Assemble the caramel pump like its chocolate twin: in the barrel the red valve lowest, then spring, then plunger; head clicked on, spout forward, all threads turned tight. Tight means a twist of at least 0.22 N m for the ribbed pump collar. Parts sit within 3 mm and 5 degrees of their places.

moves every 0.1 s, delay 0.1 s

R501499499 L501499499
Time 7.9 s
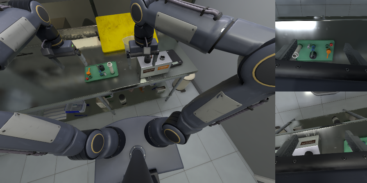C562 R503588340500600500401500483110e561530287 L412594345500600500401500483110e415533267

B502497496
B506490484
B511480468
B515470453
B519462441
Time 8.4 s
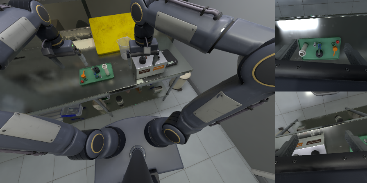C562 R504588340500600500401500483110e562530287 L413594345500600500401500483110e417533267

B521457434
B522453428
B522453428
L501499498 B521457433
R499499497 B519462440
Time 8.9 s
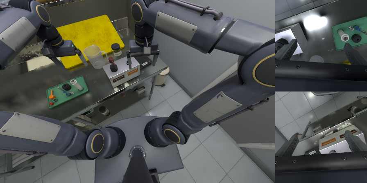C562 R503588340500600500401500483110e561530286 L413594345500600500401500483110e415533266

B516469451
B512478465
B506488481
hold
hold
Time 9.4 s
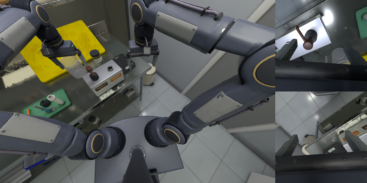C562 R503588339500600500401500483110e560530286 L412594344500600500401500483110e415533266

hold
hold
hold
hold
hold
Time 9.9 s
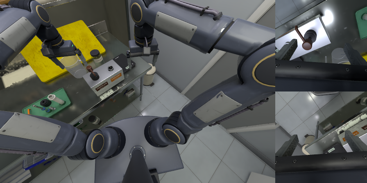C562 R503588340500600500401500483110e561530287 L412594345500600500401500483110e415533267

L491505495500500500460
L480512491500500500460
L469519486500499500460
L461524484
L459526483500500500460
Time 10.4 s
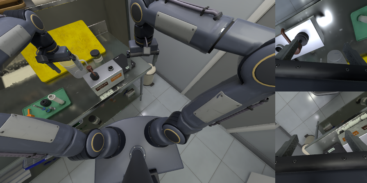C562 R503588340500600500401500483110e561530287 L400602340500600500402500482092e414533264

L458526482500500500460
L459525482
L458526482501499501500
L458527482
L458527482500499500500
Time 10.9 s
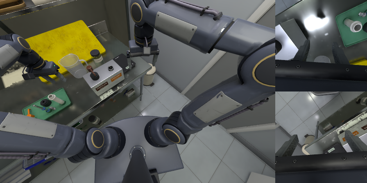C562 R503588340500600500401500483110e561530287 L378616331500600500402500482052e410534264

L459528483
L459528483
L461528483
L463528483500499501500
L473525488
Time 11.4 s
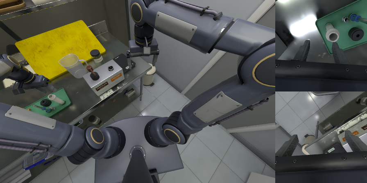C562 R503588340500600500401500483110e561530287 L356632323501600500402501481052e403539270

L484519493
L494510497
hold
hold
hold
hold
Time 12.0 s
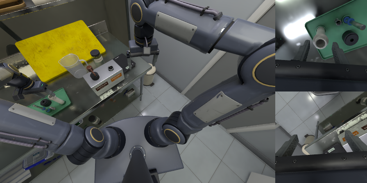C562 R503588340500600500401500483110e561530287 L352637321500600500402500480052e401542272

hold
L502499499
L502498499
L502498499
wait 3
L501503500
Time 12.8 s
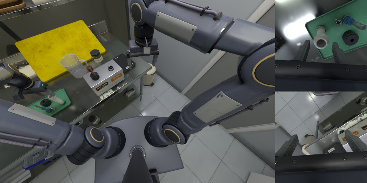C562 R503588340500600500401500483110e561530287 L352637321500600500402500480052e401541272

L501506500
L501509499
L501510499
L501507499
hold
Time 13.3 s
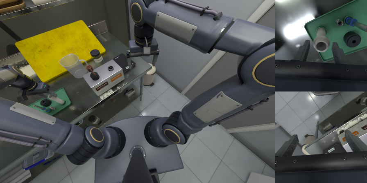C562 R503588340500600500401500483110e561530287 L352642321500600500402500480052e400543273

hold
L501499499500500500471
hold
hold
hold
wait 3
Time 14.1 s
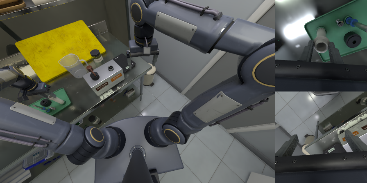C562 R503588340500600500401500483110e561530287 L352642321500600500402500480029e400543273

hold
L501497499
L501486499500500500490
L501473500
L505460502
L510452505
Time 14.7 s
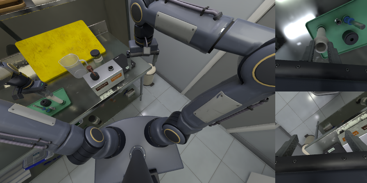C562 R503588340500600500401500483110e561530287 L353632321500600500402500481029e402540270

L517450509
L523452512
L529455516
L532459518
L534463519
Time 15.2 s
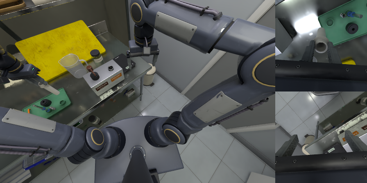C562 R503588340500600500401500483110e561530287 L365607329500600500402500480029e409535265

L537466520
L539468522
L539470522
L540471523
L541473524
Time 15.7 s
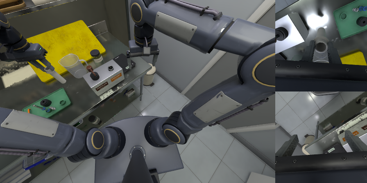C562 R503588340500600500401500483110e561530287 L385590341500600500402500480029e412534267

L542474524
L542476524
L543477524501500500500
L544479525
L544481525
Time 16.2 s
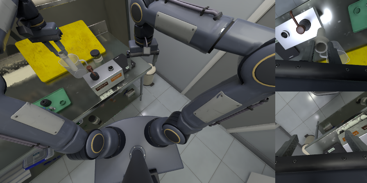C562 R503588340500600500401500483110e561530287 L407578354500600500402500480029e417535278

L546483526
L546488526
L547493527
L546503527
L544512525
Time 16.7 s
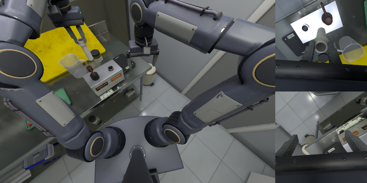C562 R503588340500600500401500483110e561530287 L431573369500600500402500480029e427540295

L538525522
L531536517
L521545511
L513547506
L506540502
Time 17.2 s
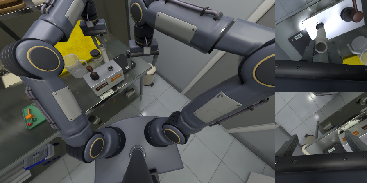C562 R503588340500600500401500483110e561530286 L446593377500600500402500480029e431543301

L502528500
L500514499
hold
hold
hold
hold
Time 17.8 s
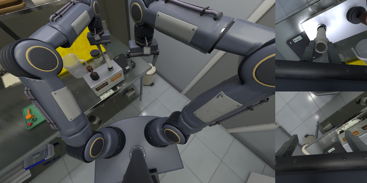C562 R503588340500600500401500483110e561530286 L447601378500600500402500480029e431543301

hold
L499499499
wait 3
L500506498
L501514498500500499500
L500520498
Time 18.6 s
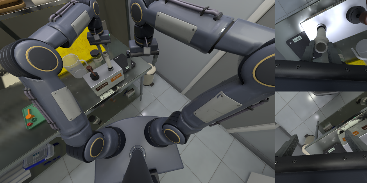C562 R503588340500600500401500483110e561530286 L446603378500600500402500480029e430543301

L500523498
L500530498
L500536499
L500539499
L500536499500500500500
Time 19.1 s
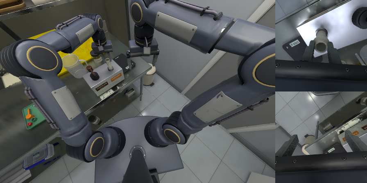C562 R503588340500600500401500483110e561530286 L446621377501600500402501480029e429545303

L500528499
L500517499
L500507499
hold
hold
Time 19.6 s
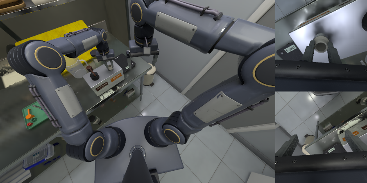C562 R503588340500600500401500483110e561530286 L446630378501600500402501480029e429547305

hold
L500499498500500500517
hold
hold
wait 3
L500493499500501500500
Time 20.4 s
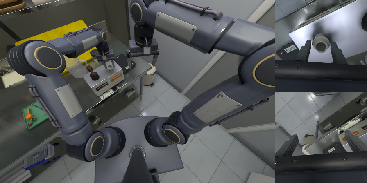C562 R503588340500600500401500483110e561530286 L446630377501600500402501480046e428547305

L500480499500502500500
L496465496500504500500
L490454491500507500500
L481451486500509500500
L473457479500510500500
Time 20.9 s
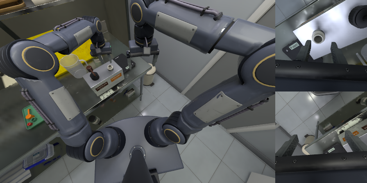C562 R503588340500600500401500483110e561530286 L442612374501600500401501490046e426542298

L464466474500510500482
L459476470500510500500
L456485468500510501500
L455492466500509501500
L454498465499508500500
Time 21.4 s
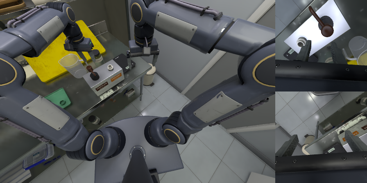C562 R503588340500600500401500483110e561530287 L421600359501600500400501508030e417536281

L454502466499508500500
L454505467500508500500
L455507467500508501500
L456510466500507501500
L455512466500507500500
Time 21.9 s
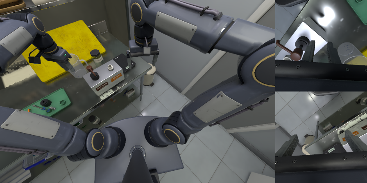C562 R503588340500600500401500483110e561530287 L394604340501600500403501524028e412534266

L456513467500507500500
L456514467500506501500
L456515467500506501500
L457516468500506500500
L457516468500506500500
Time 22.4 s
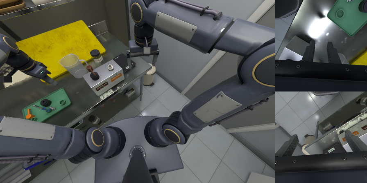C562 R503588340500600500401500483110e561530287 L372612325501600500406501534028e411534259

L458517468500507501500
L457518468500507501500
L459518469500507500500
L459520469500507500500
L459521469500506501500
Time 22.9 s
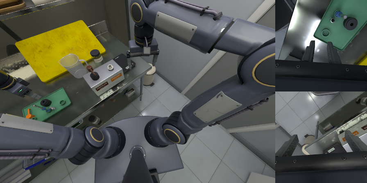C562 R503588340500600500401500483110e561530287 L349622308501600500411501546028e406536261

L459523469500506501500
L459524469500507501500
L460526470500508501500
L462528472500507501500
L463532472500507501500
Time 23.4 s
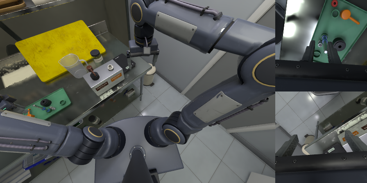C562 R503588340500600500401500483110e561530287 L327636292501600500418501557028e393545266

L466534474500508500500
L469539476500508500500
L475543480501508501500
L483540487501506501500
L492534493500504501500
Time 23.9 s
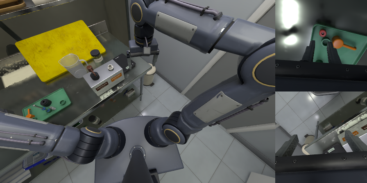C562 R503588340500600500401500483110e561530287 L312658281501600500426501567028e379560267

L498521498500503501500
L501509499
L501501499
hold
hold
hold
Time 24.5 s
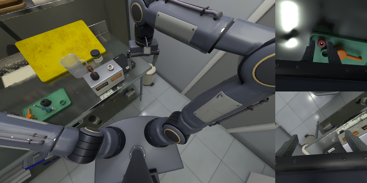C562 R503588340500600500401500483110e561530287 L311664281500600500428500569028e377563267

hold
hold
L502499500
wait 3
L500502500
L500505500
L501507500
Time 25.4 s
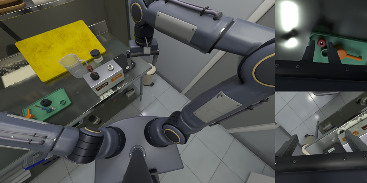C562 R503588340500600500401500483110e561530287 L311665281500600500428500569028e376564267

L501507499
hold
hold
hold
L501499499500500500488
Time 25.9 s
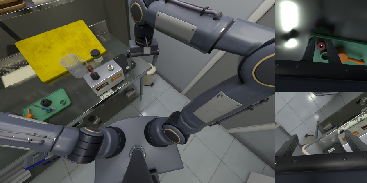C562 R503588340500600500401500483110e561530287 L311667281500600500428500569028e375565267

hold
hold
hold
L502499500500500500491
hold
L501492500
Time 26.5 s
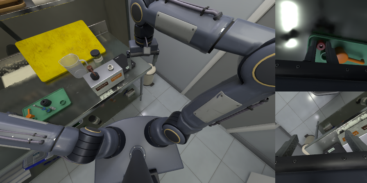C562 R503588340500600500401500483110e561530287 L311667281500600500428500569020e375565268

L501479500
L505465502
L512453506
L519451512
L526452517
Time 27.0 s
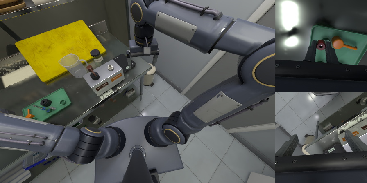C562 R504588340500600500401500483110e561530287 L316648284500600500428500569020e384554266

L531458520
L534461523
L537466525
L539468527
L541471528
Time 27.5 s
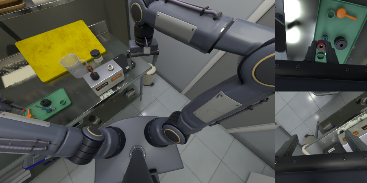C562 R503588340500600500401500483110e561530287 L333629297500600500428500569020e398541263

L542474528
L544476530
L544477530
L543479529
L543481530
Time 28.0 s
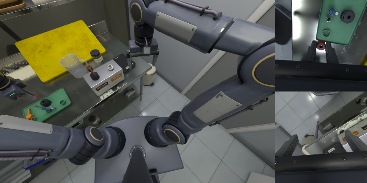C562 R503588340500600500401500483110e561530287 L356617313500600500428500569020e408535259

L544483530
L545483531
L544484530
L546484532
L545486531
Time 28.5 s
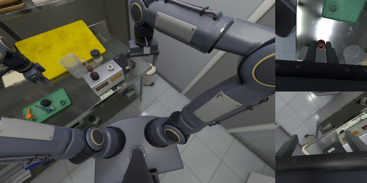C562 R503588340500600500401500483110e561530287 L379608330500600500428500569020e411534260

L546486531
L546487531
L545489531
L546490532
L547492532
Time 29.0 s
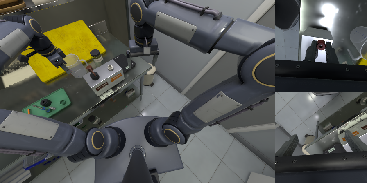C562 R503588340500600500401500483110e561530287 L403602347500600500428500569020e412535270

L547493532
L545496531
L546499532
L546503532
L545509531
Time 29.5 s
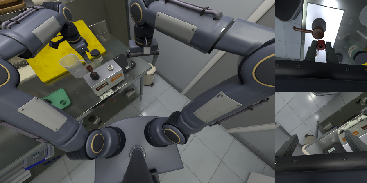C562 R503588340500600500401500483110e561530287 L427601364500600500428500569020e418539287

L544516530
L538525525
L531536521
L520539513
L509534505
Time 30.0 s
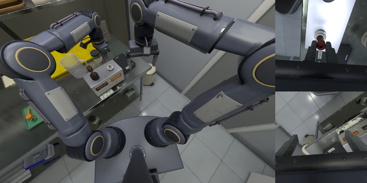C562 R503588340500600500401500483110e561530286 L446616377500600499428501569020e425546303

L502521501
L500508499
L500501499
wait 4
L499500498
hold
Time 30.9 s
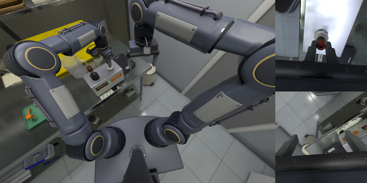C562 R503588340500600500401500483110e561530286 L446622378500600500428500569020e425547304

hold
hold
L501503498e497503502
L501507498
L500510498
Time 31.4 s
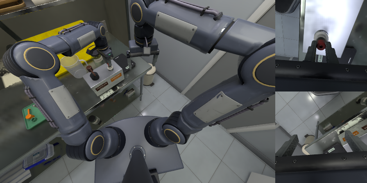C562 R503588340500600500401500483110e561530286 L446624377500600500428500569020e424547304

L499509499
hold
L500501499
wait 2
L500499498500500501517
hold
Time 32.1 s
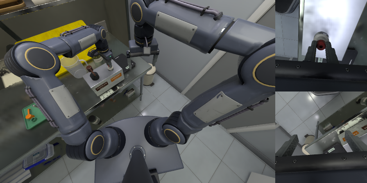C562 R503588340500600500401500483110e561530286 L446626377500600500428500569020e424548305

L500499499500500500500
hold
hold
hold
hold
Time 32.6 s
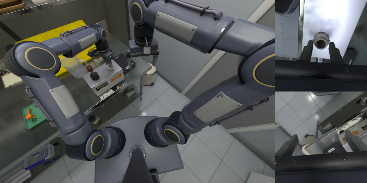C562 R503588340500600500401500483110e561530286 L446626377500600500428500569037e424548305

hold
L500493499500498500500
L500480499501493499500
L497465497502486499500
L492454494503479499500
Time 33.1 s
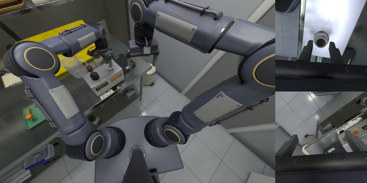C562 R503588340500600500401500483110e561530286 L446621377501600501423500564037e424546302

L486451490503474498500
L478456485504470498500
L470468480504468499504
L464479476504468499500
L457488473504468499500
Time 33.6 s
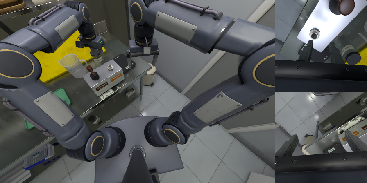C562 R503588340500600500401500483110e561530286 L435600370501600508401499517037e421537286

L454497470504470500500
L454504470504472501500
L453509469503473501500
L453514469503475501500
L454517470503477501500
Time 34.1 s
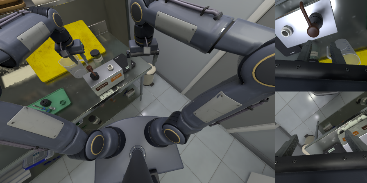C562 R503588340500600500401500483110e561530287 L410601355495599514407500464041e416533267

L454519470502478502500
L456521471502479502500
L457522471502480502500
L457523471502479502500
L458523471502479503500
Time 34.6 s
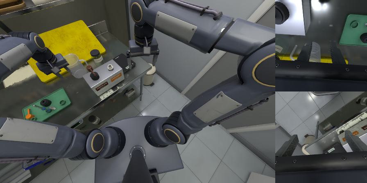C562 R503588340500600500401500483110e561530287 L386612340486598515428500431041e415532259

L458524472502480503500
L457526471502479503500
L459526471501479503500
L459528471501478503500
L461529473501479503500
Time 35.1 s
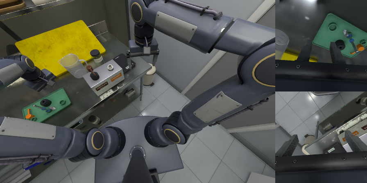C562 R503588340500600500401500483110e561530287 L363626325476597510460500408041e413533261

L462532473501478503500
L463534473501477504500
L467537476500477504500
L472541479500477504500
L479540484500480503500
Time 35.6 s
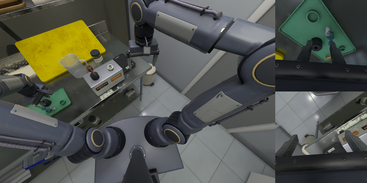C562 R503588340500600500401500483110e561530287 L344645312469595499501500400041e406539275

L489532491500486502500
L497520495500492502500
L501509498
hold
L501499500500500500500
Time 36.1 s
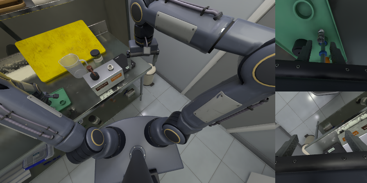C562 R503588340500600500401500483110e561530287 L339658308466594493519500402041e403544283

hold
hold
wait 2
L502499499
hold
hold
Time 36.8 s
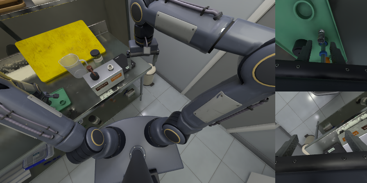C562 R503588340500600500401500483110e561530287 L339658308467594493520500402041e403544284

hold
L500502500
L500506500
L500509499
L500510499
L501506499
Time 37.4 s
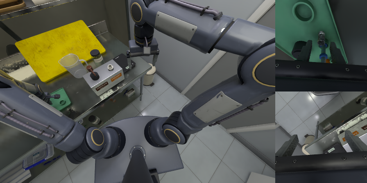C562 R503588340500600500401500483110e561530287 L339661308467594493520500402041e402546286

L501502499
hold
L501499499500500500472
hold
hold
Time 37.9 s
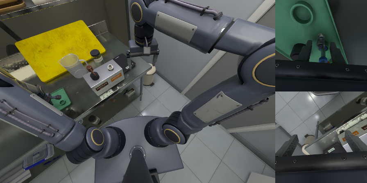C562 R503588340500600500401500483110e561530287 L339662308467594493519500402027e401547286

hold
hold
hold
L501497500
L502485500500500500493
L504472502500500500504
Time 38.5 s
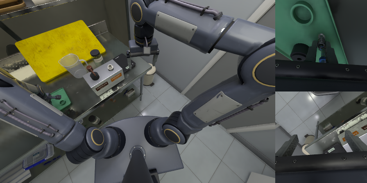C562 R503588340500600500401500483110e561530287 L339662309467594493520500402018e402546285

L513460507
L522455512
L530454518
L533458520
L537461523
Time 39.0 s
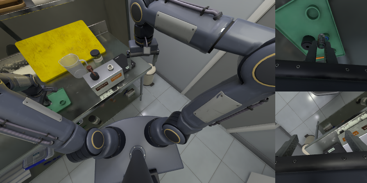C562 R503588340500600500401500483110e561530287 L349640315467594493519500402018e413536274

L538464524
L540465525
L540467525
L541469525
L541471525
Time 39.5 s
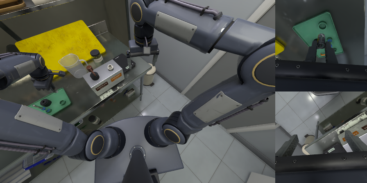C562 R503588340500600500401500483110e561530287 L369622328467594493520500402018e419532268

L542471526
L542472526
L542472526
L542473527
L543474527
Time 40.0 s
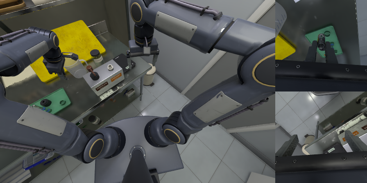C562 R503588340500600500401500483110e561530287 L392606343467594493520500402018e424531273

L543476527
L544477527
L545479527
L545483528e518507528
L546487529
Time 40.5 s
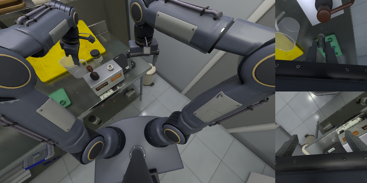C562 R503588340500600500401500483110e561530287 L415594358467594493520500402018e434534285

L546495529
L547502529
L542516526
L538529524
L527542517
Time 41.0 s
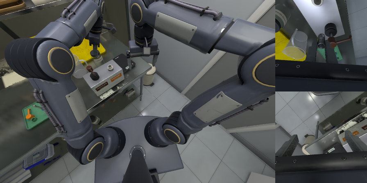C562 R503589340500600500401500483110e561530286 L439597373467594493520499402018e447542301

L518548510
L508542504
L503530501
L500515499
hold
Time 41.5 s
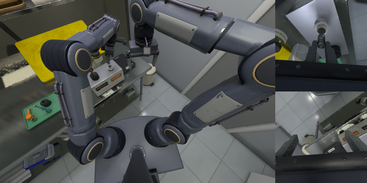C562 R503589340500600500401500483110e561530286 L446617377467594493520499402018e450546306

hold
hold
hold
L500500499
L500503499
L499507499
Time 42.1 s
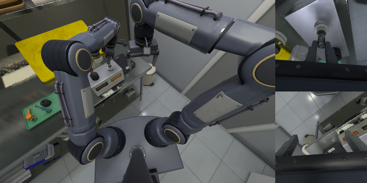C562 R503589340500600500401500483110e561530286 L446618378467594493520500402018e450546306

L499510499
L500512499
L500512499
L500511498
L500509499
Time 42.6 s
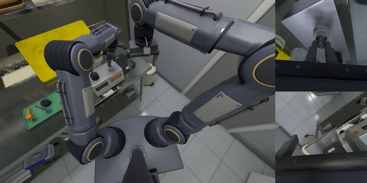C562 R503589340500600500401500483110e561530286 L446625377467594493519500402018e450547308

hold
hold
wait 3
L499499498
hold
hold
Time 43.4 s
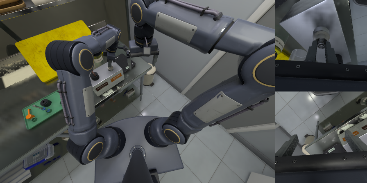C562 R503589340500600500401500483110e561530286 L445626377467594493520500402018e450547308

hold
L499500499500500500517
hold
hold
L500499499
hold
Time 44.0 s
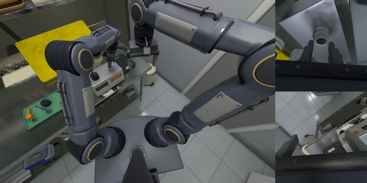C562 R503589340500600500401500483110e561530286 L445626377467594493520500402035e450548308

hold
L500492498
L499479498
L494466495501500498500
L486457490501500496500
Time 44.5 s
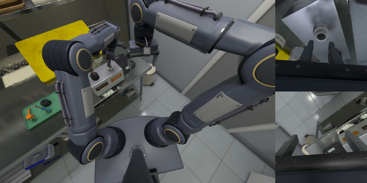C562 R503589340500600500401500483110e561530286 L444618377468594493519500402035e449545305

L475457483501500496500
L465466476501500495500
L458477472501500495500
L454486470501500496500
L454494469500500496500
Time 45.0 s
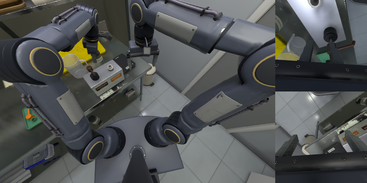C562 R503589340500600500401500483110e561530287 L426602365476597496519501402035e435536290

L453499468500500496500
L453504469501500496500
L452507468501499497500
L454509469500500497500
L455510470500500497500
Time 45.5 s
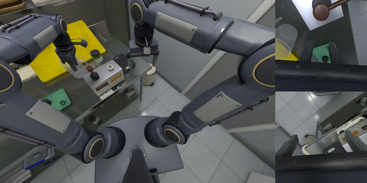C562 R503589340500600500401500483110e561530287 L401605349483598496519500402035e423532275

L455512470501500497500
L455513470501500497500
L456514470500500497500
L456515470500500497500
L456515470501500498500
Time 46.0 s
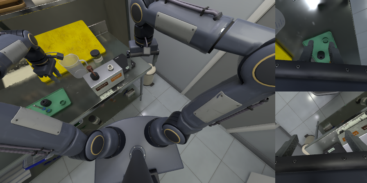C562 R503589340500600500401500483110e561530287 L377613333489599497519499402035e416533267

L455516470501500498500
L456516471501500497500
L455517470501499497500
L456518470501500497500
L456519470500500497500
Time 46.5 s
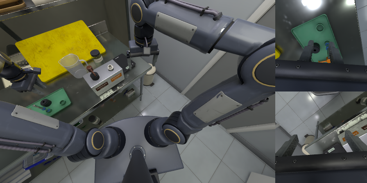C562 R503589340500600500401500483110e561530287 L352622318495600499520500402035e410536269

L458521472500500497500
L459524472501500498500
L466525476501500498500
L479523485501500498500
L491517493
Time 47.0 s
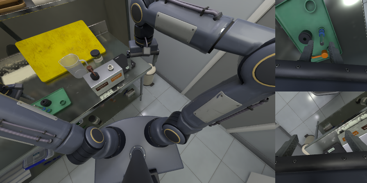C562 R503589340500600500401500483110e561530287 L334635305500600500519500402035e399544276

hold
L501500499
hold
hold
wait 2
L502498500
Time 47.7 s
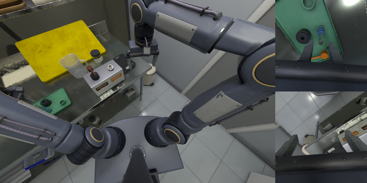C562 R503589340500600500401500483110e561530287 L333637305500600500520500402035e398545277

hold
hold
hold
L501502499
L501507499
L501512500
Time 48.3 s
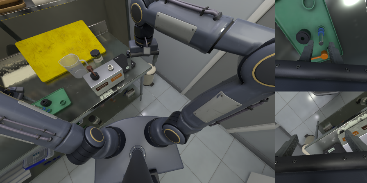C562 R503589340500600500401500483110e561530287 L333638305500600500520500402035e398545277

L501515500
L501511499
hold
hold
L502498499500500500473
hold
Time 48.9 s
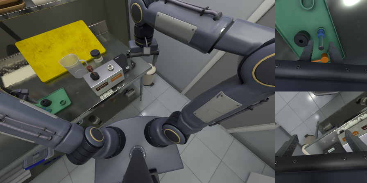C562 R503589340500600500401500483110e561530287 L333643305500600500519500402035e396547278

hold
hold
hold
hold
hold
hold
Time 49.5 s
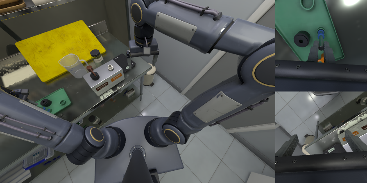C562 R503589340500600500401500483110e561530287 L333643305500600500520500402011e396547278

L501497500500500500495
L501487500
L503474501
L513464507
L525460514
L534462520
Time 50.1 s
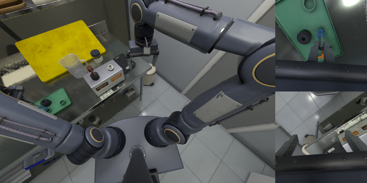C562 R503589340500600500401500483110e561530287 L336632307500600500520500402011e402541274

L538464523
L539467523
L539469523
L539470524
L540471524
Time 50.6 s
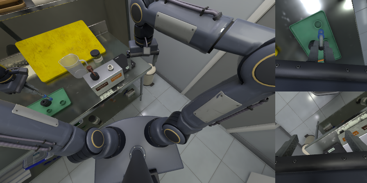C562 R503589340500600500401500483110e561530287 L356614320500600500520500402011e412534267

L540471524
L541471525
L541471525
L541472525
L541473525
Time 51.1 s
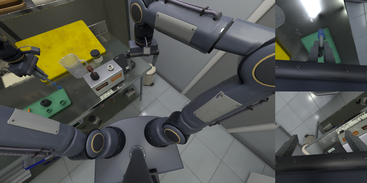C562 R503589340500600500401500483110e561530287 L379597335500600500520500402011e416532266

L541472525
L541473524
L542474525
L542475526
L543476526
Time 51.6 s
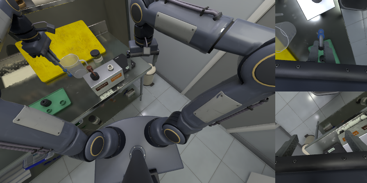C562 R503589340500600500401500483110e561530287 L399585347500600500520500402011e421533273

L544478527
L544480527
L545484527
L546487528
L546494528
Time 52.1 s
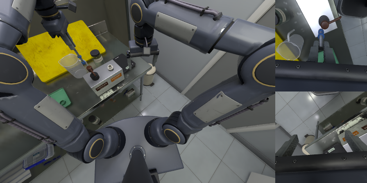C562 R503589340500600500401500483110e561530287 L424574364500600500520500402011e430536288

L545502528
L542516525
L536528521
L526539515
L517545510
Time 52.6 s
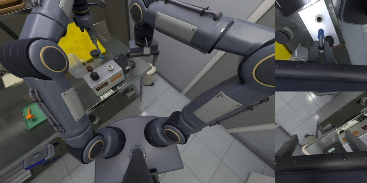C562 R503589340500600500401500483110e561530286 L444584376500600500520500402011e439541300

L508540504
L502528500
L500515498
hold
hold
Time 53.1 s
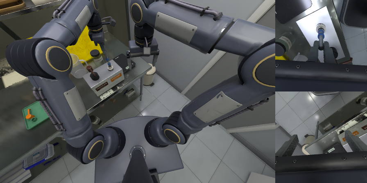C562 R503589340500600500401500483110e561530286 L447598378500600500520500402011e439541299

hold
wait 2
L499499499
hold
L499500498
hold
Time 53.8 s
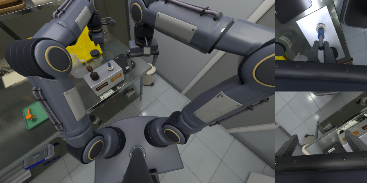C562 R503589340500600500401500483110e561530286 L446598377500600500520500402011e439541299

hold
L500504499
L500511499
L500517499
L500520498
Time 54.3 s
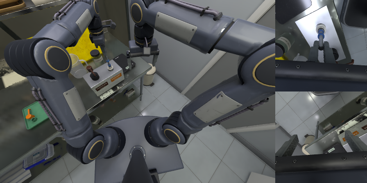C562 R503589340500600500401500483110e561530286 L446604378500600500520500402011e439541299

L500524498
L500527499
L500524499
L500517499
L500508499
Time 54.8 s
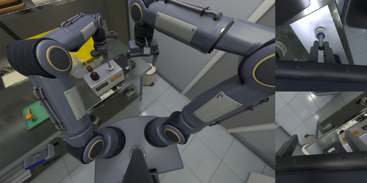C562 R503589340500600500401500483110e561530286 L446615377500600500519500402011e438542301

L500503499
hold
hold
L500499498500500500517
hold
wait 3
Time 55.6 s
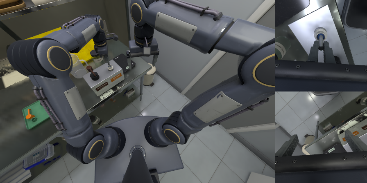C562 R503589340500600500401500483110e561530286 L446616377500600500520500402022e438542301

hold
L500497499
L499487499
L495475497500501500500
L484467491500502500500
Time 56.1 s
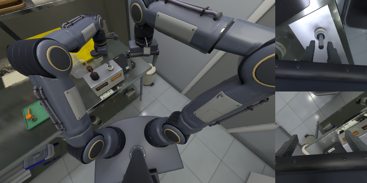C562 R503589340500600500401500483110e561530286 L446612377500600500519500402028e438541300

L472466485500503500540
L460476481500504500540
L454489478500504500540
L451500476500503500540
L452505476500503500526
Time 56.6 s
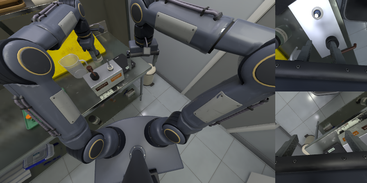C562 R503589340500600500401500483110e561530287 L424601367500600500513500401064e428537289

L452509477
L452513477500502500500
L453515477500503501500
L454516477500503501500
L455517477500502500500
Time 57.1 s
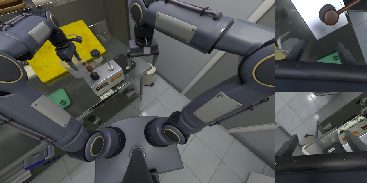C562 R503589340500600500401500483110e561530287 L402607357500600500508500400075e420535281

L454519477500502500500
L456519478500502500500
L455520478500502500500
L455521478500502501500
L455522478500502501500
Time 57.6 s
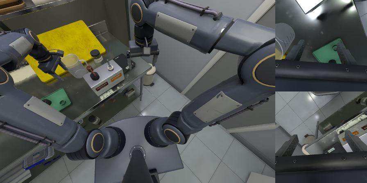C562 R503589340500600500401500483110e561530287 L374620344500600500504500400075e412538279

L457521478500502500500
L456521478500502500500
L455523478500502501500
L457523479500502501500
L457524479500502500500
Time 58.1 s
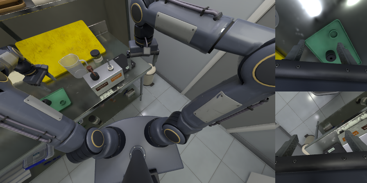C562 R503589340500600500401500483110e561530287 L353631334500600500500500400075e403544283

L458526479500502500500
L459528480501502501500
L460529480501503501500
L464531482500503500500
L468534484500502500500
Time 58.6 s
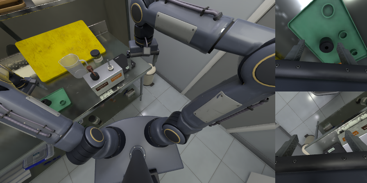C562 R503589340500600500401500483110e561530287 L330646323500600500496500400075e390557286

L479531489500501501500
L489525493500501501500
L497513498
hold
hold
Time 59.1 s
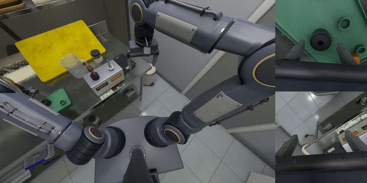C562 R504589340500600500401500483110e561530287 L322659320500600500494500400075e384564288

hold
hold
hold
L502499499
L503498499
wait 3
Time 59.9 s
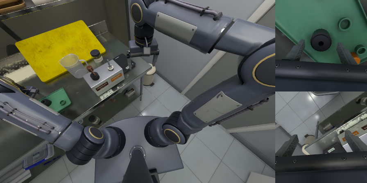C562 R503589340500600500401500483110e561530287 L322659320500600500494500400075e384564288

L501503500
L501507500
L501512500
L500514499
L501510499
hold
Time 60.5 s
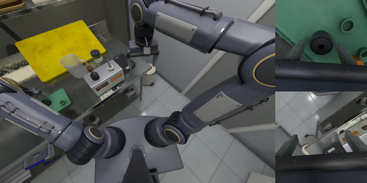C562 R503589340500600500401500483110e561530287 L322664320500600500494500400075e383567289

hold
L501498499501500500470
hold
hold
hold
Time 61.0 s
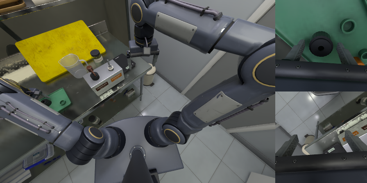C562 R503589340500600500401500483110e561530287 L322664320500600500494500400075e383566289

hold
hold
hold
hold
L501497500
L504487501500499501490
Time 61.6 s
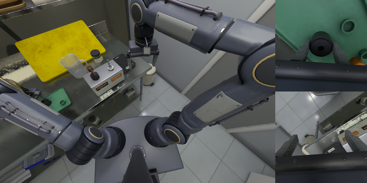C562 R503589340500600500401500483110e561530287 L322664320501600500494500400052e383566288

L509474503500497501500
L522465509500495500500
L533463514500493500500
L539464517499493500500
L541465518499493499500
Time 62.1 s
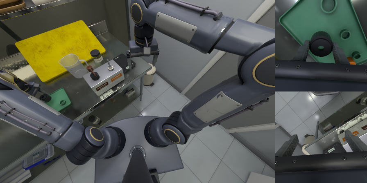C562 R503589340500600500401500483110e561530287 L335648326499600500504500400052e394553287

L542467518500492499500
L544468519500492500500
L544469519500493500500
L545468520500493500500e520484490
L544469520500492500500
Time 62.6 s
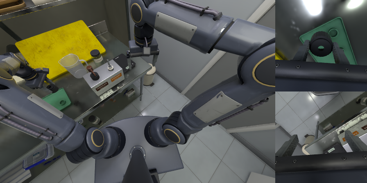C562 R503588340500600500401500483110e561530287 L357631336499600500517500402052e407542283

L544470519500492499500
L544471519500493499500
L545471520500493500500
L544471520500493500500
L544471520500493500500
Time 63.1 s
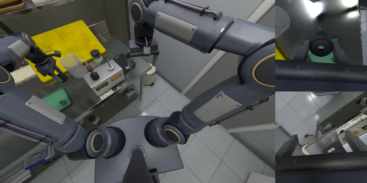C562 R503588340500600500401500483110e561530287 L381616347500600500531500405052e416536280

L545472520500493500500
L546473520500492500500
L546474520500492499500
L547474521500492499500
L546476520500492500500
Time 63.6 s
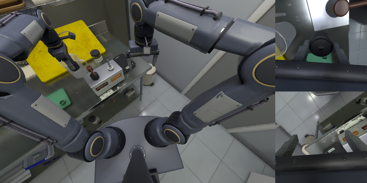C562 R503588340500600500401500483110e561530287 L405601358500600500545500410052e423535283

L547477521500491500500
L549478522501491500500
L549482522500491500500
L550488522500489500500
L549496521500488500500
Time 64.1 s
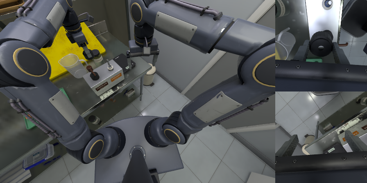C562 R503588340500600500401500483110e561530287 L430592371500600500560500420052e434537292

L545510519501488500500
L538524517501488500500
L522529510500491499500
L509526503500494499500
L501515499
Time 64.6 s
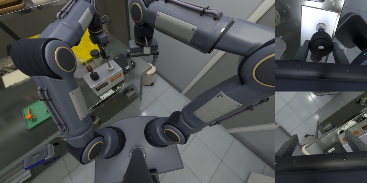C562 R503588340500600500401500483110e561530286 L446602378500600499573500432052e443541300

L500504499
hold
hold
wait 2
L499499498
L498500498
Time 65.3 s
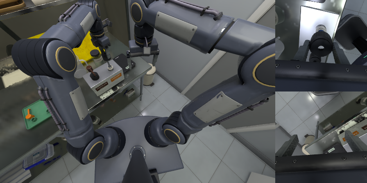C562 R503588340500600500401500483110e561530286 L446604378500600500574500432052e443541300

hold
hold
hold
L501508498
L501518498
L500524498
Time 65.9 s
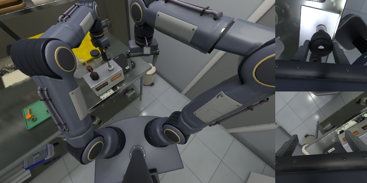C562 R503588340500600500401500483110e561530286 L446607378500600500574500432052e442541300

L499525499
L500526499
L500526499
L500524498
L500522498
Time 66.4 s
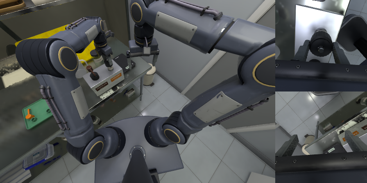C562 R503588340500600500401500483110e561530286 L446621378500600500574500432052e443543302

L500517499
L500511499
L500505499
hold
hold
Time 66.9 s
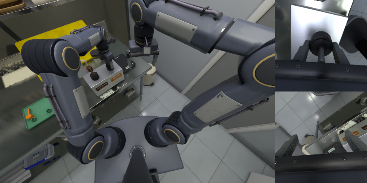C562 R503588340500600500401500483110e561530286 L446627378500600500574500432052e443544303

L500502498500522500500
L500502498500545500500
L500502498500555500500
L500502498500556500500
L500502498500557500500
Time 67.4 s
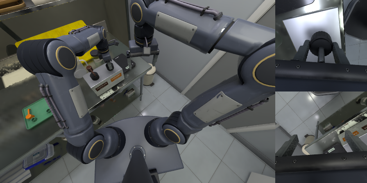C562 R503588340500600500401500483110e561530287 L446627378500600500520500402052e438544304

L500502498500556500500
L500502498500556500500
L500502498500556500500
L500502498500556500500
L500502498500556500500
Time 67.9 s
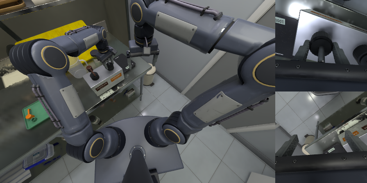C562 R503588340500600500401500483110e561530286 L446627378500600500427500432052e431546304

L500502498500557500500
L500502498500556500500
L500502498500556500500
L500502498500556500500e485508504
L500502498500557500500
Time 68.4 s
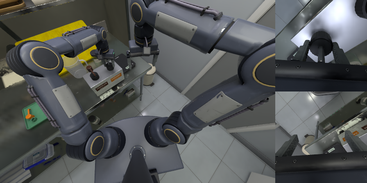C562 R503588340500600500401500483110e561530286 L446627378500600500404500528052e424548305

L500502498500556500500
L500502498500557500500
L500502498500557500500
L500502498500556500500
L500502498500556500500
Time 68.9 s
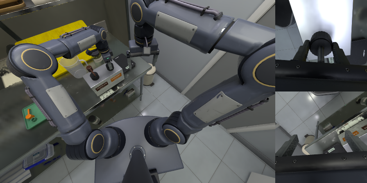C562 R503588340500600500401500483110e561530286 L446627378500600500484500599052e418552306

L500502498500555500500
L500502498500556500500
L500502498500556500500
L500502498500556500500
L500502498500556500500
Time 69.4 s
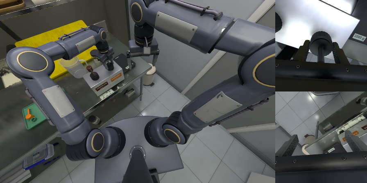C562 R503588340500600500401500483110e561530286 L446628378500600500568500573052e413555308

L500502498500554500512
L500502498500534500500
L500502498500513500500
hold
L500499499500497500500e498503502
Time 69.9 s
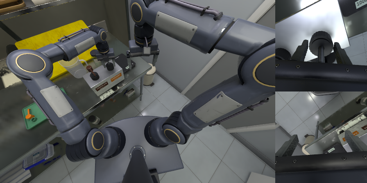C562 R503588340500600500401500483110e561530286 L446628378500600500598500521064e411557308

L500498499500478500500
L500499499500457500500
L500499499500446500500
L500499499500445500500
L500499499500445500500
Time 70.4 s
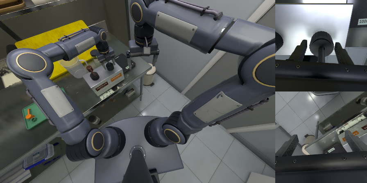C562 R503588340500600500401500483110e561530286 L446628377500600500567500574064e414555308

L501499499500444500500
L500499499500444500500
L500499499500444500500
L500499499500444500500
L500499499500446501500
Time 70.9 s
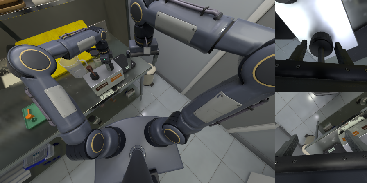C562 R503588340500600500401500483110e561530286 L446628378500600500472500596064e420551306

L500499499500444501500
L501499499500445500500e508497500
L501500499500444500500
L500500499500445500500
L500499499500446500500
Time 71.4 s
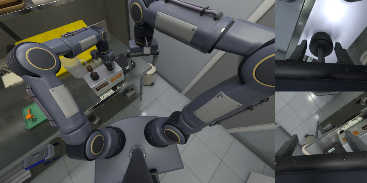C562 R503588340500600500401500483110e561530286 L446628378500600500403500525064e425548305

L500499499500444500500
L500499499500444500500
L500499499501445500500
L500499499501444500500
L501499498500444500500
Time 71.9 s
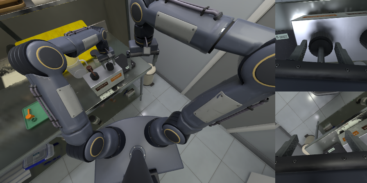C562 R503588340500600500401500483110e561530286 L446628378500600500429500430064e432545304

L500500498500446500500
L500500499500446500500
L500500499500445500500
L500499499500444500500
L500499499500444500500
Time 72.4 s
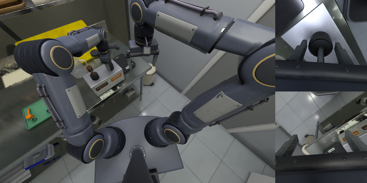C562 R503588340500600500401500483110e561530286 L446628378500600500521500402064e439544304

L500499499500444500500
L500499499500446500500
L500499499500448500500e511500500
L500499499500466501500
hold
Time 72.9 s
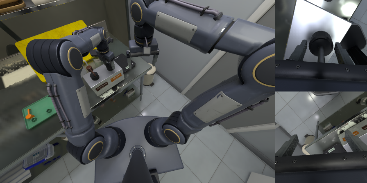C562 R503588340500600500401500483110e561530286 L446628378500600500593500463064e446544304

L500499499501499500500
L500500499501500500481
L500499499500500500500
hold
hold
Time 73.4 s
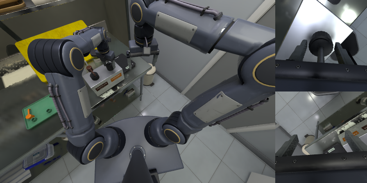C562 R503588340500600500401500483110e561530286 L446628378500600500594500467064e446544303

L500500499
hold
hold
hold
L500500499500523500490
L500500499500545500500
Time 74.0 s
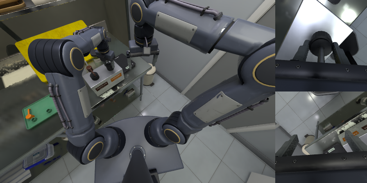C562 R503588340500600500401500483110e561530286 L446628378500600500590500456053e445544304

L500500499500555500500
L500500499500555500500
L500500499500555500500
L501500498500556500500
L501500498500555500500
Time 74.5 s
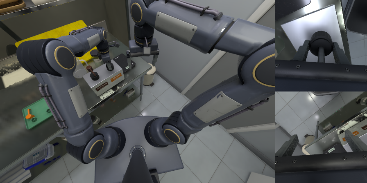C562 R503588340500600500401500483110e561530286 L446628378499600500510500401053e438544304

L501500498500555499500
L501500498500554499500
L501500498500555500500
L501500498500555500500
L500500498499554500500
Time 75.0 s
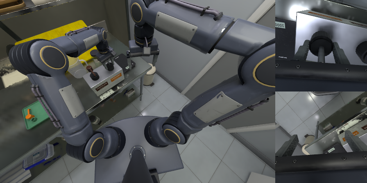C562 R503588340500600500401500483110e561530286 L446628378500600501421500439053e431546304

L500500497499556500500
L500500497500556500500
L500500497499556500500
L500500497499555500500
L500500497499555500500e486508504
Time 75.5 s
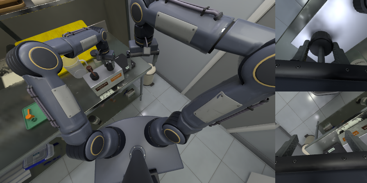C562 R503588340500600500401500483110e561530286 L446629378500600501407500536053e424548305

L500500497499556500500
L499500497499555500500
L499500497500555500500
L499500498500554501500
L499500498500555501500
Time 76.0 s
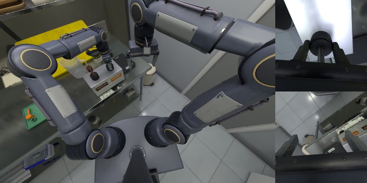C562 R503588340500600500401500483110e561530286 L446629378500600500482500598053e418552306

L499500498500555500500
L499500498500556500500
L499500498500555500500
L499500498500555500500
L499500498500555500500
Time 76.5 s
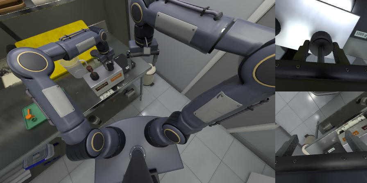C562 R503588340500600500401500483110e561530286 L446629378500600500581500559053e413556308

L499500499500552500512e490511504
L499500499500532500500
L499500499500512500500
hold
hold
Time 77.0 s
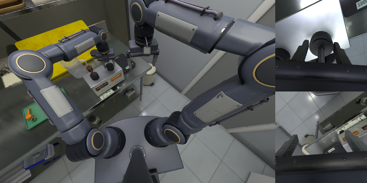C562 R503588340500600500401500483110e561530286 L446629378500600500597500523065e410558309

hold
L501499499500496500500
L501499499500477500500
L501499499500457500500
L500499499500447500500
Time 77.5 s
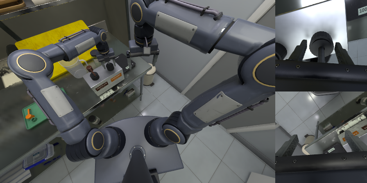C562 R503588340500600500401500483110e561530286 L446629378500600499585500553065e412557308

L500499499500444501500
L500499499500445501500
L501499499500445500500
L500499499501445500500
L500499499500445500500e507495498
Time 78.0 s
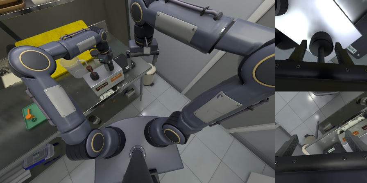C562 R503588340500600500401500483110e561530286 L446629378500600500489500599065e418552307

L500499498500444500500
L500500499500444500500
L501499499500444500500
L500499499500445500500
L500499499500445500500
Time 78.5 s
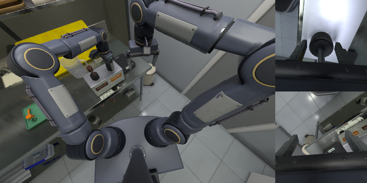C562 R503588340500600500401500483110e561530286 L446629378500600500409500541065e423549306

L500500499500445500500
L500499499500444500500
L500499499500444500500
L501499499500445500500
L500500499500445500500
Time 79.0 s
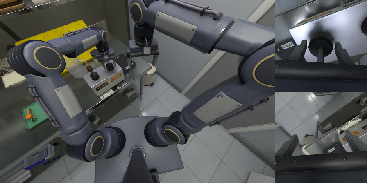C562 R503588340500600500401500483110e561530286 L446629378500600500417500444065e430546305

L500500499500445500500
L500499498500445500500
L501499499500445500500e510498500
L500499499500444500500
L499500499500445500500
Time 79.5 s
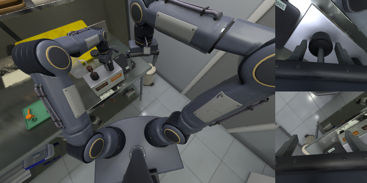C562 R503588340500600500401500483110e561530286 L446629378500600500495500400065e436545304

L500499499500444500500
L500499499500444500500
L500499499500445500500
L500499499500444501500
L500499499500449501500
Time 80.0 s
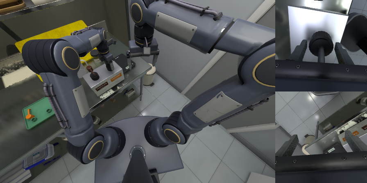C562 R503589340500600500401500483110e561530286 L446629378500600500583500444065e444544304

L501499499500468500500
L500499499501488500500
hold
L500500498500500500481
hold
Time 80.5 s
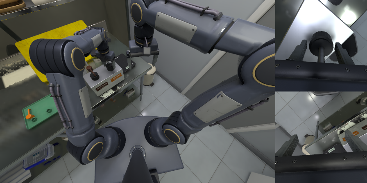C562 R503589340500600500401500483110e561530286 L446629378500600500596500471065e447544304

L500499499
hold
L500499499
hold
hold
L500499499500500500490
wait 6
L500499499500523500500
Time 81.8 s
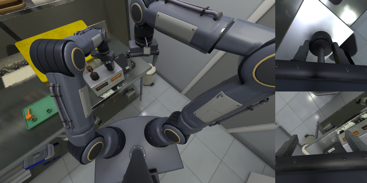C562 R503589340500600500401500483110e561530286 L446629378500600500596500471053e447544304

L500499499500546500500
L500499499500555500500
L500499499500556500500
L501499499500556500500
L501499499500556500500
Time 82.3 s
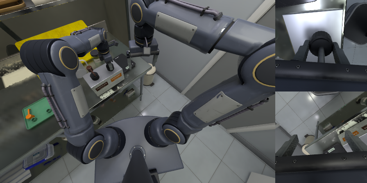C562 R503589340500600500401500483110e561530286 L446629378500600500523500403053e440544304

L501499498500555499500
L501499498500556499500
L501499498500556500500
L501499498500555500500
L501499498500555500500e483506503
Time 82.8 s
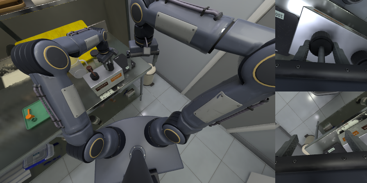C562 R503589340500600500401500483110e561530286 L446629378500600500436500423053e432546304

L501499497500555500500
L501499497499555500500
L500499497499555500500
L500499497499556500500
L500499497499556500500
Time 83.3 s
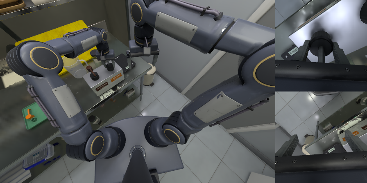C562 R503588340500600500401500483110e561530286 L446629378500600501401500514053e425548305

L500499497499556500500
L500499497499556500500
L499499497499556500500
L499499497500556500500
L499499497500555500500
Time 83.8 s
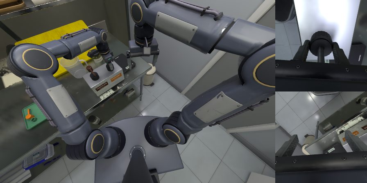C562 R503588340500600500401500483110e561530286 L446630378501600500461500592053e419551306

L499499498500555501500
L499499498500555501500
L499499498500555501500
L499499498500557500500
L499499498500556500500
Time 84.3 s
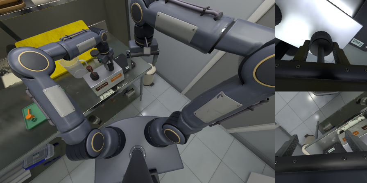C562 R503588340500600500401500483110e561530286 L446630378500600500559500581053e414555308

L499499499500555500500e489511504
L499499499500551500512
L499499499500532500500
L499499499500512500500
hold
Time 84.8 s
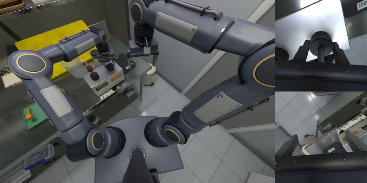C562 R503588340500600500401500483110e561530286 L446630378500600500597500524059e410559309

hold
hold
L501500499500495500500
L501500499500477500500
L501499499500457500500
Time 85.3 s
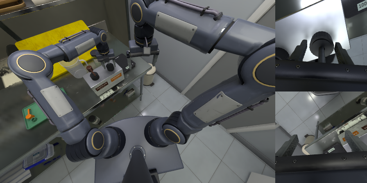C562 R503588340500600500401500483110e561530286 L446630378500600500593500537065e411558309

L500498499500446500500
L500499499500445500500
L500500499500444500500
L501499499500444501500
L500499499500445501500e508495499
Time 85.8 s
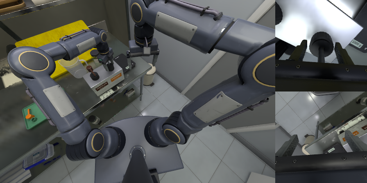C562 R503588340500600500401500483110e561530286 L446630378500600500518500598065e417553307

L500499499500445500500
L500499498500445500500
L501499499500445500500
L501499499500444500500
L500499499500444500500
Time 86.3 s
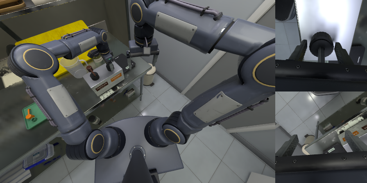C562 R503588340500600500401500483110e561530286 L446630378500600500425500566065e422550306

L500499499500445500500
L500499499500444500500
L500499499500444500500
L500500499500444500500
L500500499500445500500
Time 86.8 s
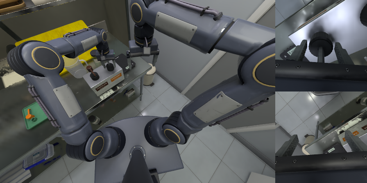C562 R503588340500600500401500483110e561530286 L446630378500600500404500471065e428547305

L500499499500447500500
L500499499500467500500
hold
hold
L500499499500500500481
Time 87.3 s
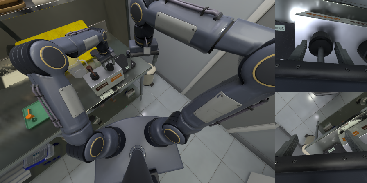C562 R503588340500600500401500483110e561530286 L446630378500600500430500428065e431546305

hold
hold
hold
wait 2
L500500498500503501500
L500500498500520501500
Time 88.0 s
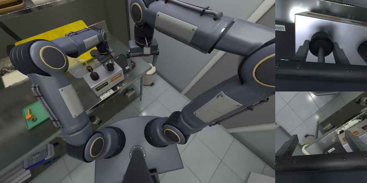C562 R503588340500600500401500483110e561530286 L446630378500600500430500429053e431546305

L500500498500538500490
L500500498500547500500
L500500498500549500500
L500500498500550500500
L500500498500549500500e486507503
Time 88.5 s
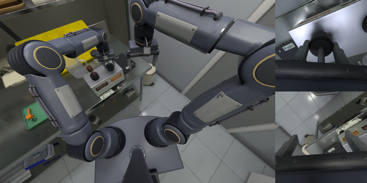C562 R503588340500600500401500483110e561530286 L446630378500600500400500493053e426548305

L500500498500549500500
L500500498500547500500
L500500498500549500500
L500500498500546500500
L500500498500533500500
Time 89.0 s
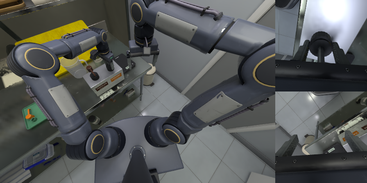C562 R503588340500600500401500483110e561530286 L446630378500600500432500573053e420551306

L500500498500520500500
L500500498500513500500
L500500498500511500500
L500500498500511500500
L500500498500512500500
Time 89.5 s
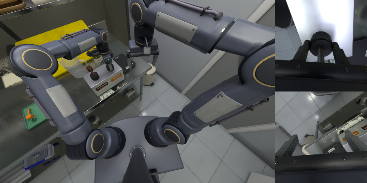C562 R503588340500600500401500483110e561530286 L446630378500600500461500592053e419552307

L500500498500512500500
L500500498500511500500
L500500498500511500500
L500500498500512500500
L500500498500512500500
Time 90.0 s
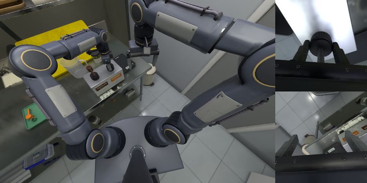C562 R503588340500600500401500483110e561530286 L446630378500600500481500598053e418552307

L500500498500512500500
L500499499500496500500
hold
hold
hold
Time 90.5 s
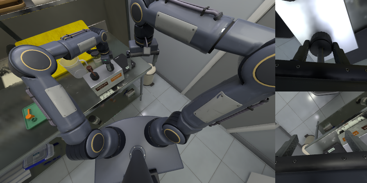C562 R503588340500600500401500483110e561530286 L446630378500600500485500599053e418552307

L501499499500499500500
L501499499500499500514
hold
hold
hold
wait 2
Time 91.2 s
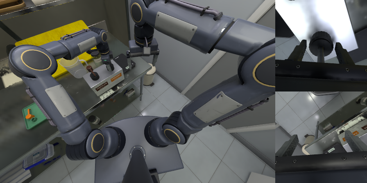C562 R503588340500600500401500483110e561530286 L446630378500600500484500599067e418552307

L499493499
L499481498
L496467496500499500500
L491456493500496500500
L482454488500493500500
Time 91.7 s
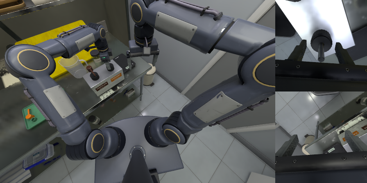C562 R503588340500600500401500483110e561530286 L445620377500600500483500598067e418549303

L473459483500489500500
L464468478500486500488
L459478474500484500500
L455487472500482500500
L455495472499481500500
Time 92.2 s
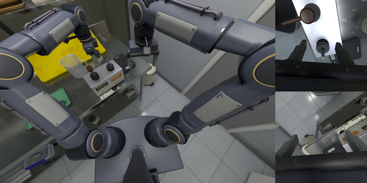C562 R503588340500600500401500483110e561530287 L425602365501600501456500590055e412541287

L455501471499482500500
L454504471500482501500
L454507471500481501500
L456510472500482500500
L457513472500482500500
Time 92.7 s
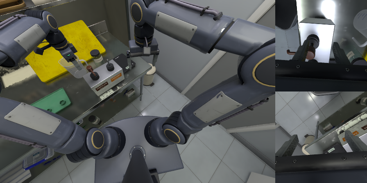C562 R503588340500600500401500483110e561530287 L403605352500600500431500572055e408537273

L456514472500482500500
L457514473500483500500
L456516472500482500500
L456518472499482501500
L458518473499483501500
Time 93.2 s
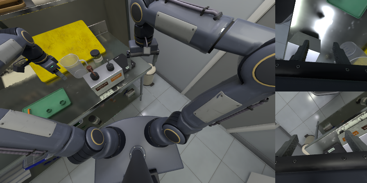C562 R503588340500600500401500483110e561530287 L379613337501600500411500545055e406537266

L458518474500483500500
L458518473500483500500
L459518474500483501500
L459519474500483501500
L458520473500483500500
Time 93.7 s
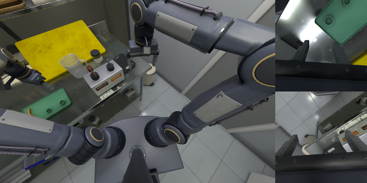C562 R503588340500600500401500483110e561530287 L356624324500600500401500515055e402539266

L458520473500483500500
L458521474500483501500
L459522474500483501500
L459522473500483501500
L459523474500483501500
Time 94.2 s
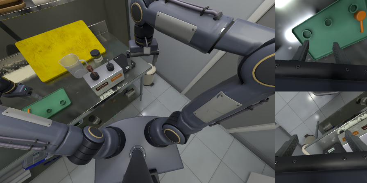C562 R503588340500600500401500483110e561530287 L331637308500600500402500480055e392547269

L461524475500484500500
L461527475500484500500e473528501
L463528476501485501500
L466531478501486501500
L474530483500489501500
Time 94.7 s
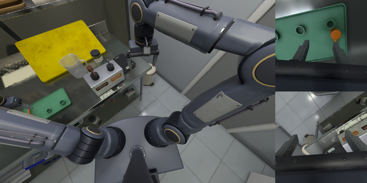C562 R503588340500600500401500483110e561530287 L313650297501600500411501455055e378562271

L485527489500493501500
L494518495500497501500
L499508498
hold
hold
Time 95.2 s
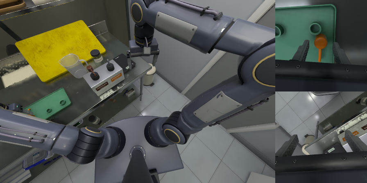C562 R504588340500600500401500483110e561530287 L306661293500600500415500447055e374569271

hold
hold
hold
L502498500
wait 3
L501502499
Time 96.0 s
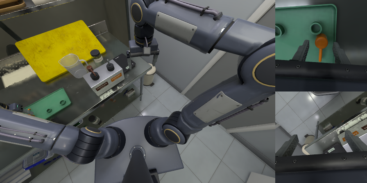C562 R503588340500600500401500483110e561530287 L306661294500600500415500447055e374569271

L501506499
L501510499
L501510500500500500467
L501506500
hold
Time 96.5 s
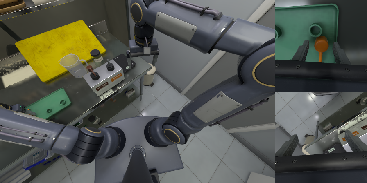C562 R504588340500600500401500483110e561530287 L306665294500600500415500447055e373571272

L501499499
hold
hold
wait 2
L501497499500501500500
L503485500500504500500
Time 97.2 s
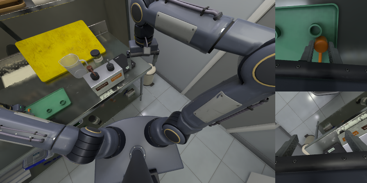C562 R504588340500600500401500483110e561530287 L306665294500600500415500448032e373571272

L506472502500508500500
L515461509500516500500
L526457514500523500500
L534458519500525500500
L539461521500525500500
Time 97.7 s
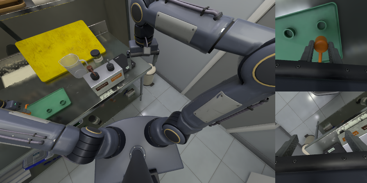C562 R504588340500600500401500483110e561530287 L314648298499600500404499473032e382557269

L540467523500524499500
L542468525500525499500
L543470525500524500500
L544471524500524500500
L545473525500523500500
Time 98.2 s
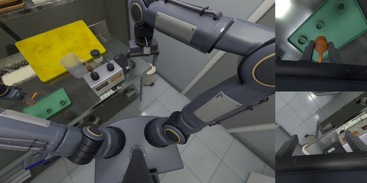C562 R503588340500600500401500483110e561530287 L336631311499600500402499518032e395544266

L545474526500523499500
L545475526500522499500
L545475526500523500500
L547476526500523500500
L546476526500522500500
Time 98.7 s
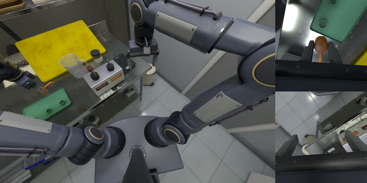C562 R503588340500600500401500483110e561530287 L359618325499600500418500557032e404538263

L546477526500522499500
L545478526500522499500
L546479527500522500500
L546479527500522500500
L548479527501523500500
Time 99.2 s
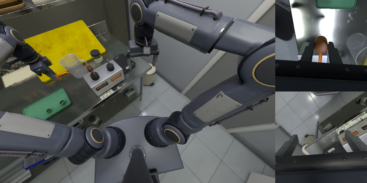C562 R503588340500600500401500483110e561530287 L384606340500600500448500586032e406537267

L547480526501523500500
L547482527500524500500
L548482528500524499500
L548484528500525499500
L547486527500526500500
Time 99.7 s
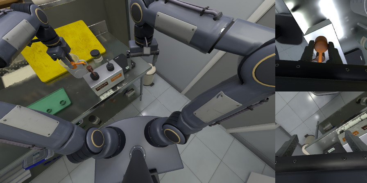C562 R503588340500600500401500483110e561530287 L411596357500600500495500600032e409539278

L548488527500527500500
L549490528500528500500
L549496528501530500500
L547502527501532500500
L541513523501532500500e513517533
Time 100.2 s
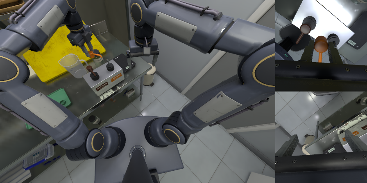C562 R503588340500600500401500483110e561530286 L434592370500600500542500591032e416545297

L534522519500531500500
L522527512500525499500
L510525504501515499500
L502515499501507500500
L500504499500502500500
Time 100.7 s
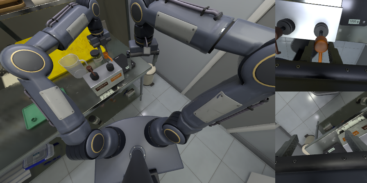C562 R503588340500600500401500483110e561530286 L447604377500600500576500565032e418551305

hold
hold
hold
hold
L499499498
L499500498
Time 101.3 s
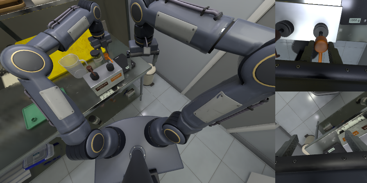C562 R503588340500600500401500483110e561530286 L446604378500600500577500564032e418551305

hold
hold
hold
L500503499
L500508499500501500500
L500510499
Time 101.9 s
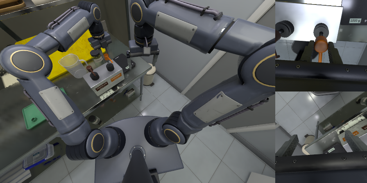C562 R503588340500600500401500483110e561530286 L446606378500600500577500564032e417551305

L500509499
L500508499
L500510499
L500511499
L500512499500500500500
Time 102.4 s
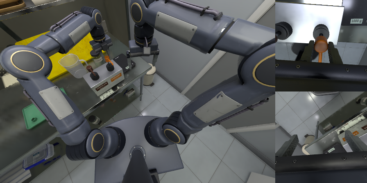C562 R503588340500600500401500483110e561530287 L446610378500600500577500564032e416552306

L499512499
hold
hold
L500503499
L500497499
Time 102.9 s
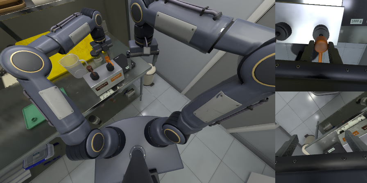C562 R503588340500600500401500483110e561530287 L446611378500600500577499564032e416552306

L500493498
L500489498
L500491498
hold
hold
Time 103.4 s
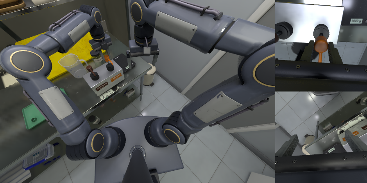C562 R503588340500600500401500483110e561530286 L446608378500600500577500564032e417551305

L501503499
L501507499500500500523
L500507499
L500503499
hold
hold
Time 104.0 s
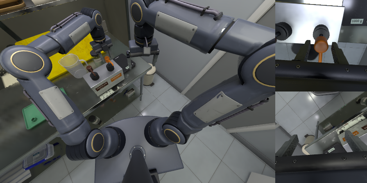C562 R503588340500600500401500483110e561530286 L446611378500600500577500564055e416552305

hold
L500497499
L500486499
L500472499
L501458499
L501450499
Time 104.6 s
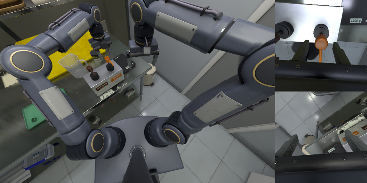C562 R503588340500600500401500483110e561530286 L446603378500600500577500564055e419550305

L500455498
L500467498
L500484499
L500495499
hold
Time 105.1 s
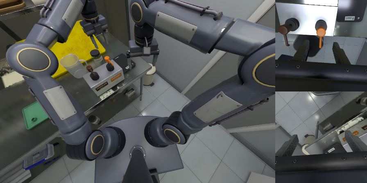C562 R503588340500600500401500483110e561530286 L446586378500600500577500564055e423549306

hold
L500499499
hold
hold
hold
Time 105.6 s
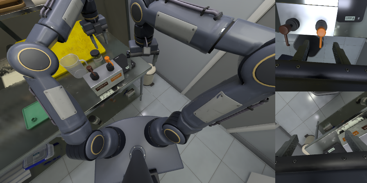C562 R503588340500600500401500483110e561530286 L446586378500600500577500564055e423549306

hold
hold
hold
hold
hold
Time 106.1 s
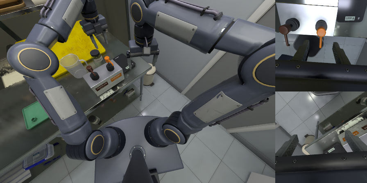C562 R503588340500600500401500483110e561530286 L446586378500600500577500564055e423549306

done
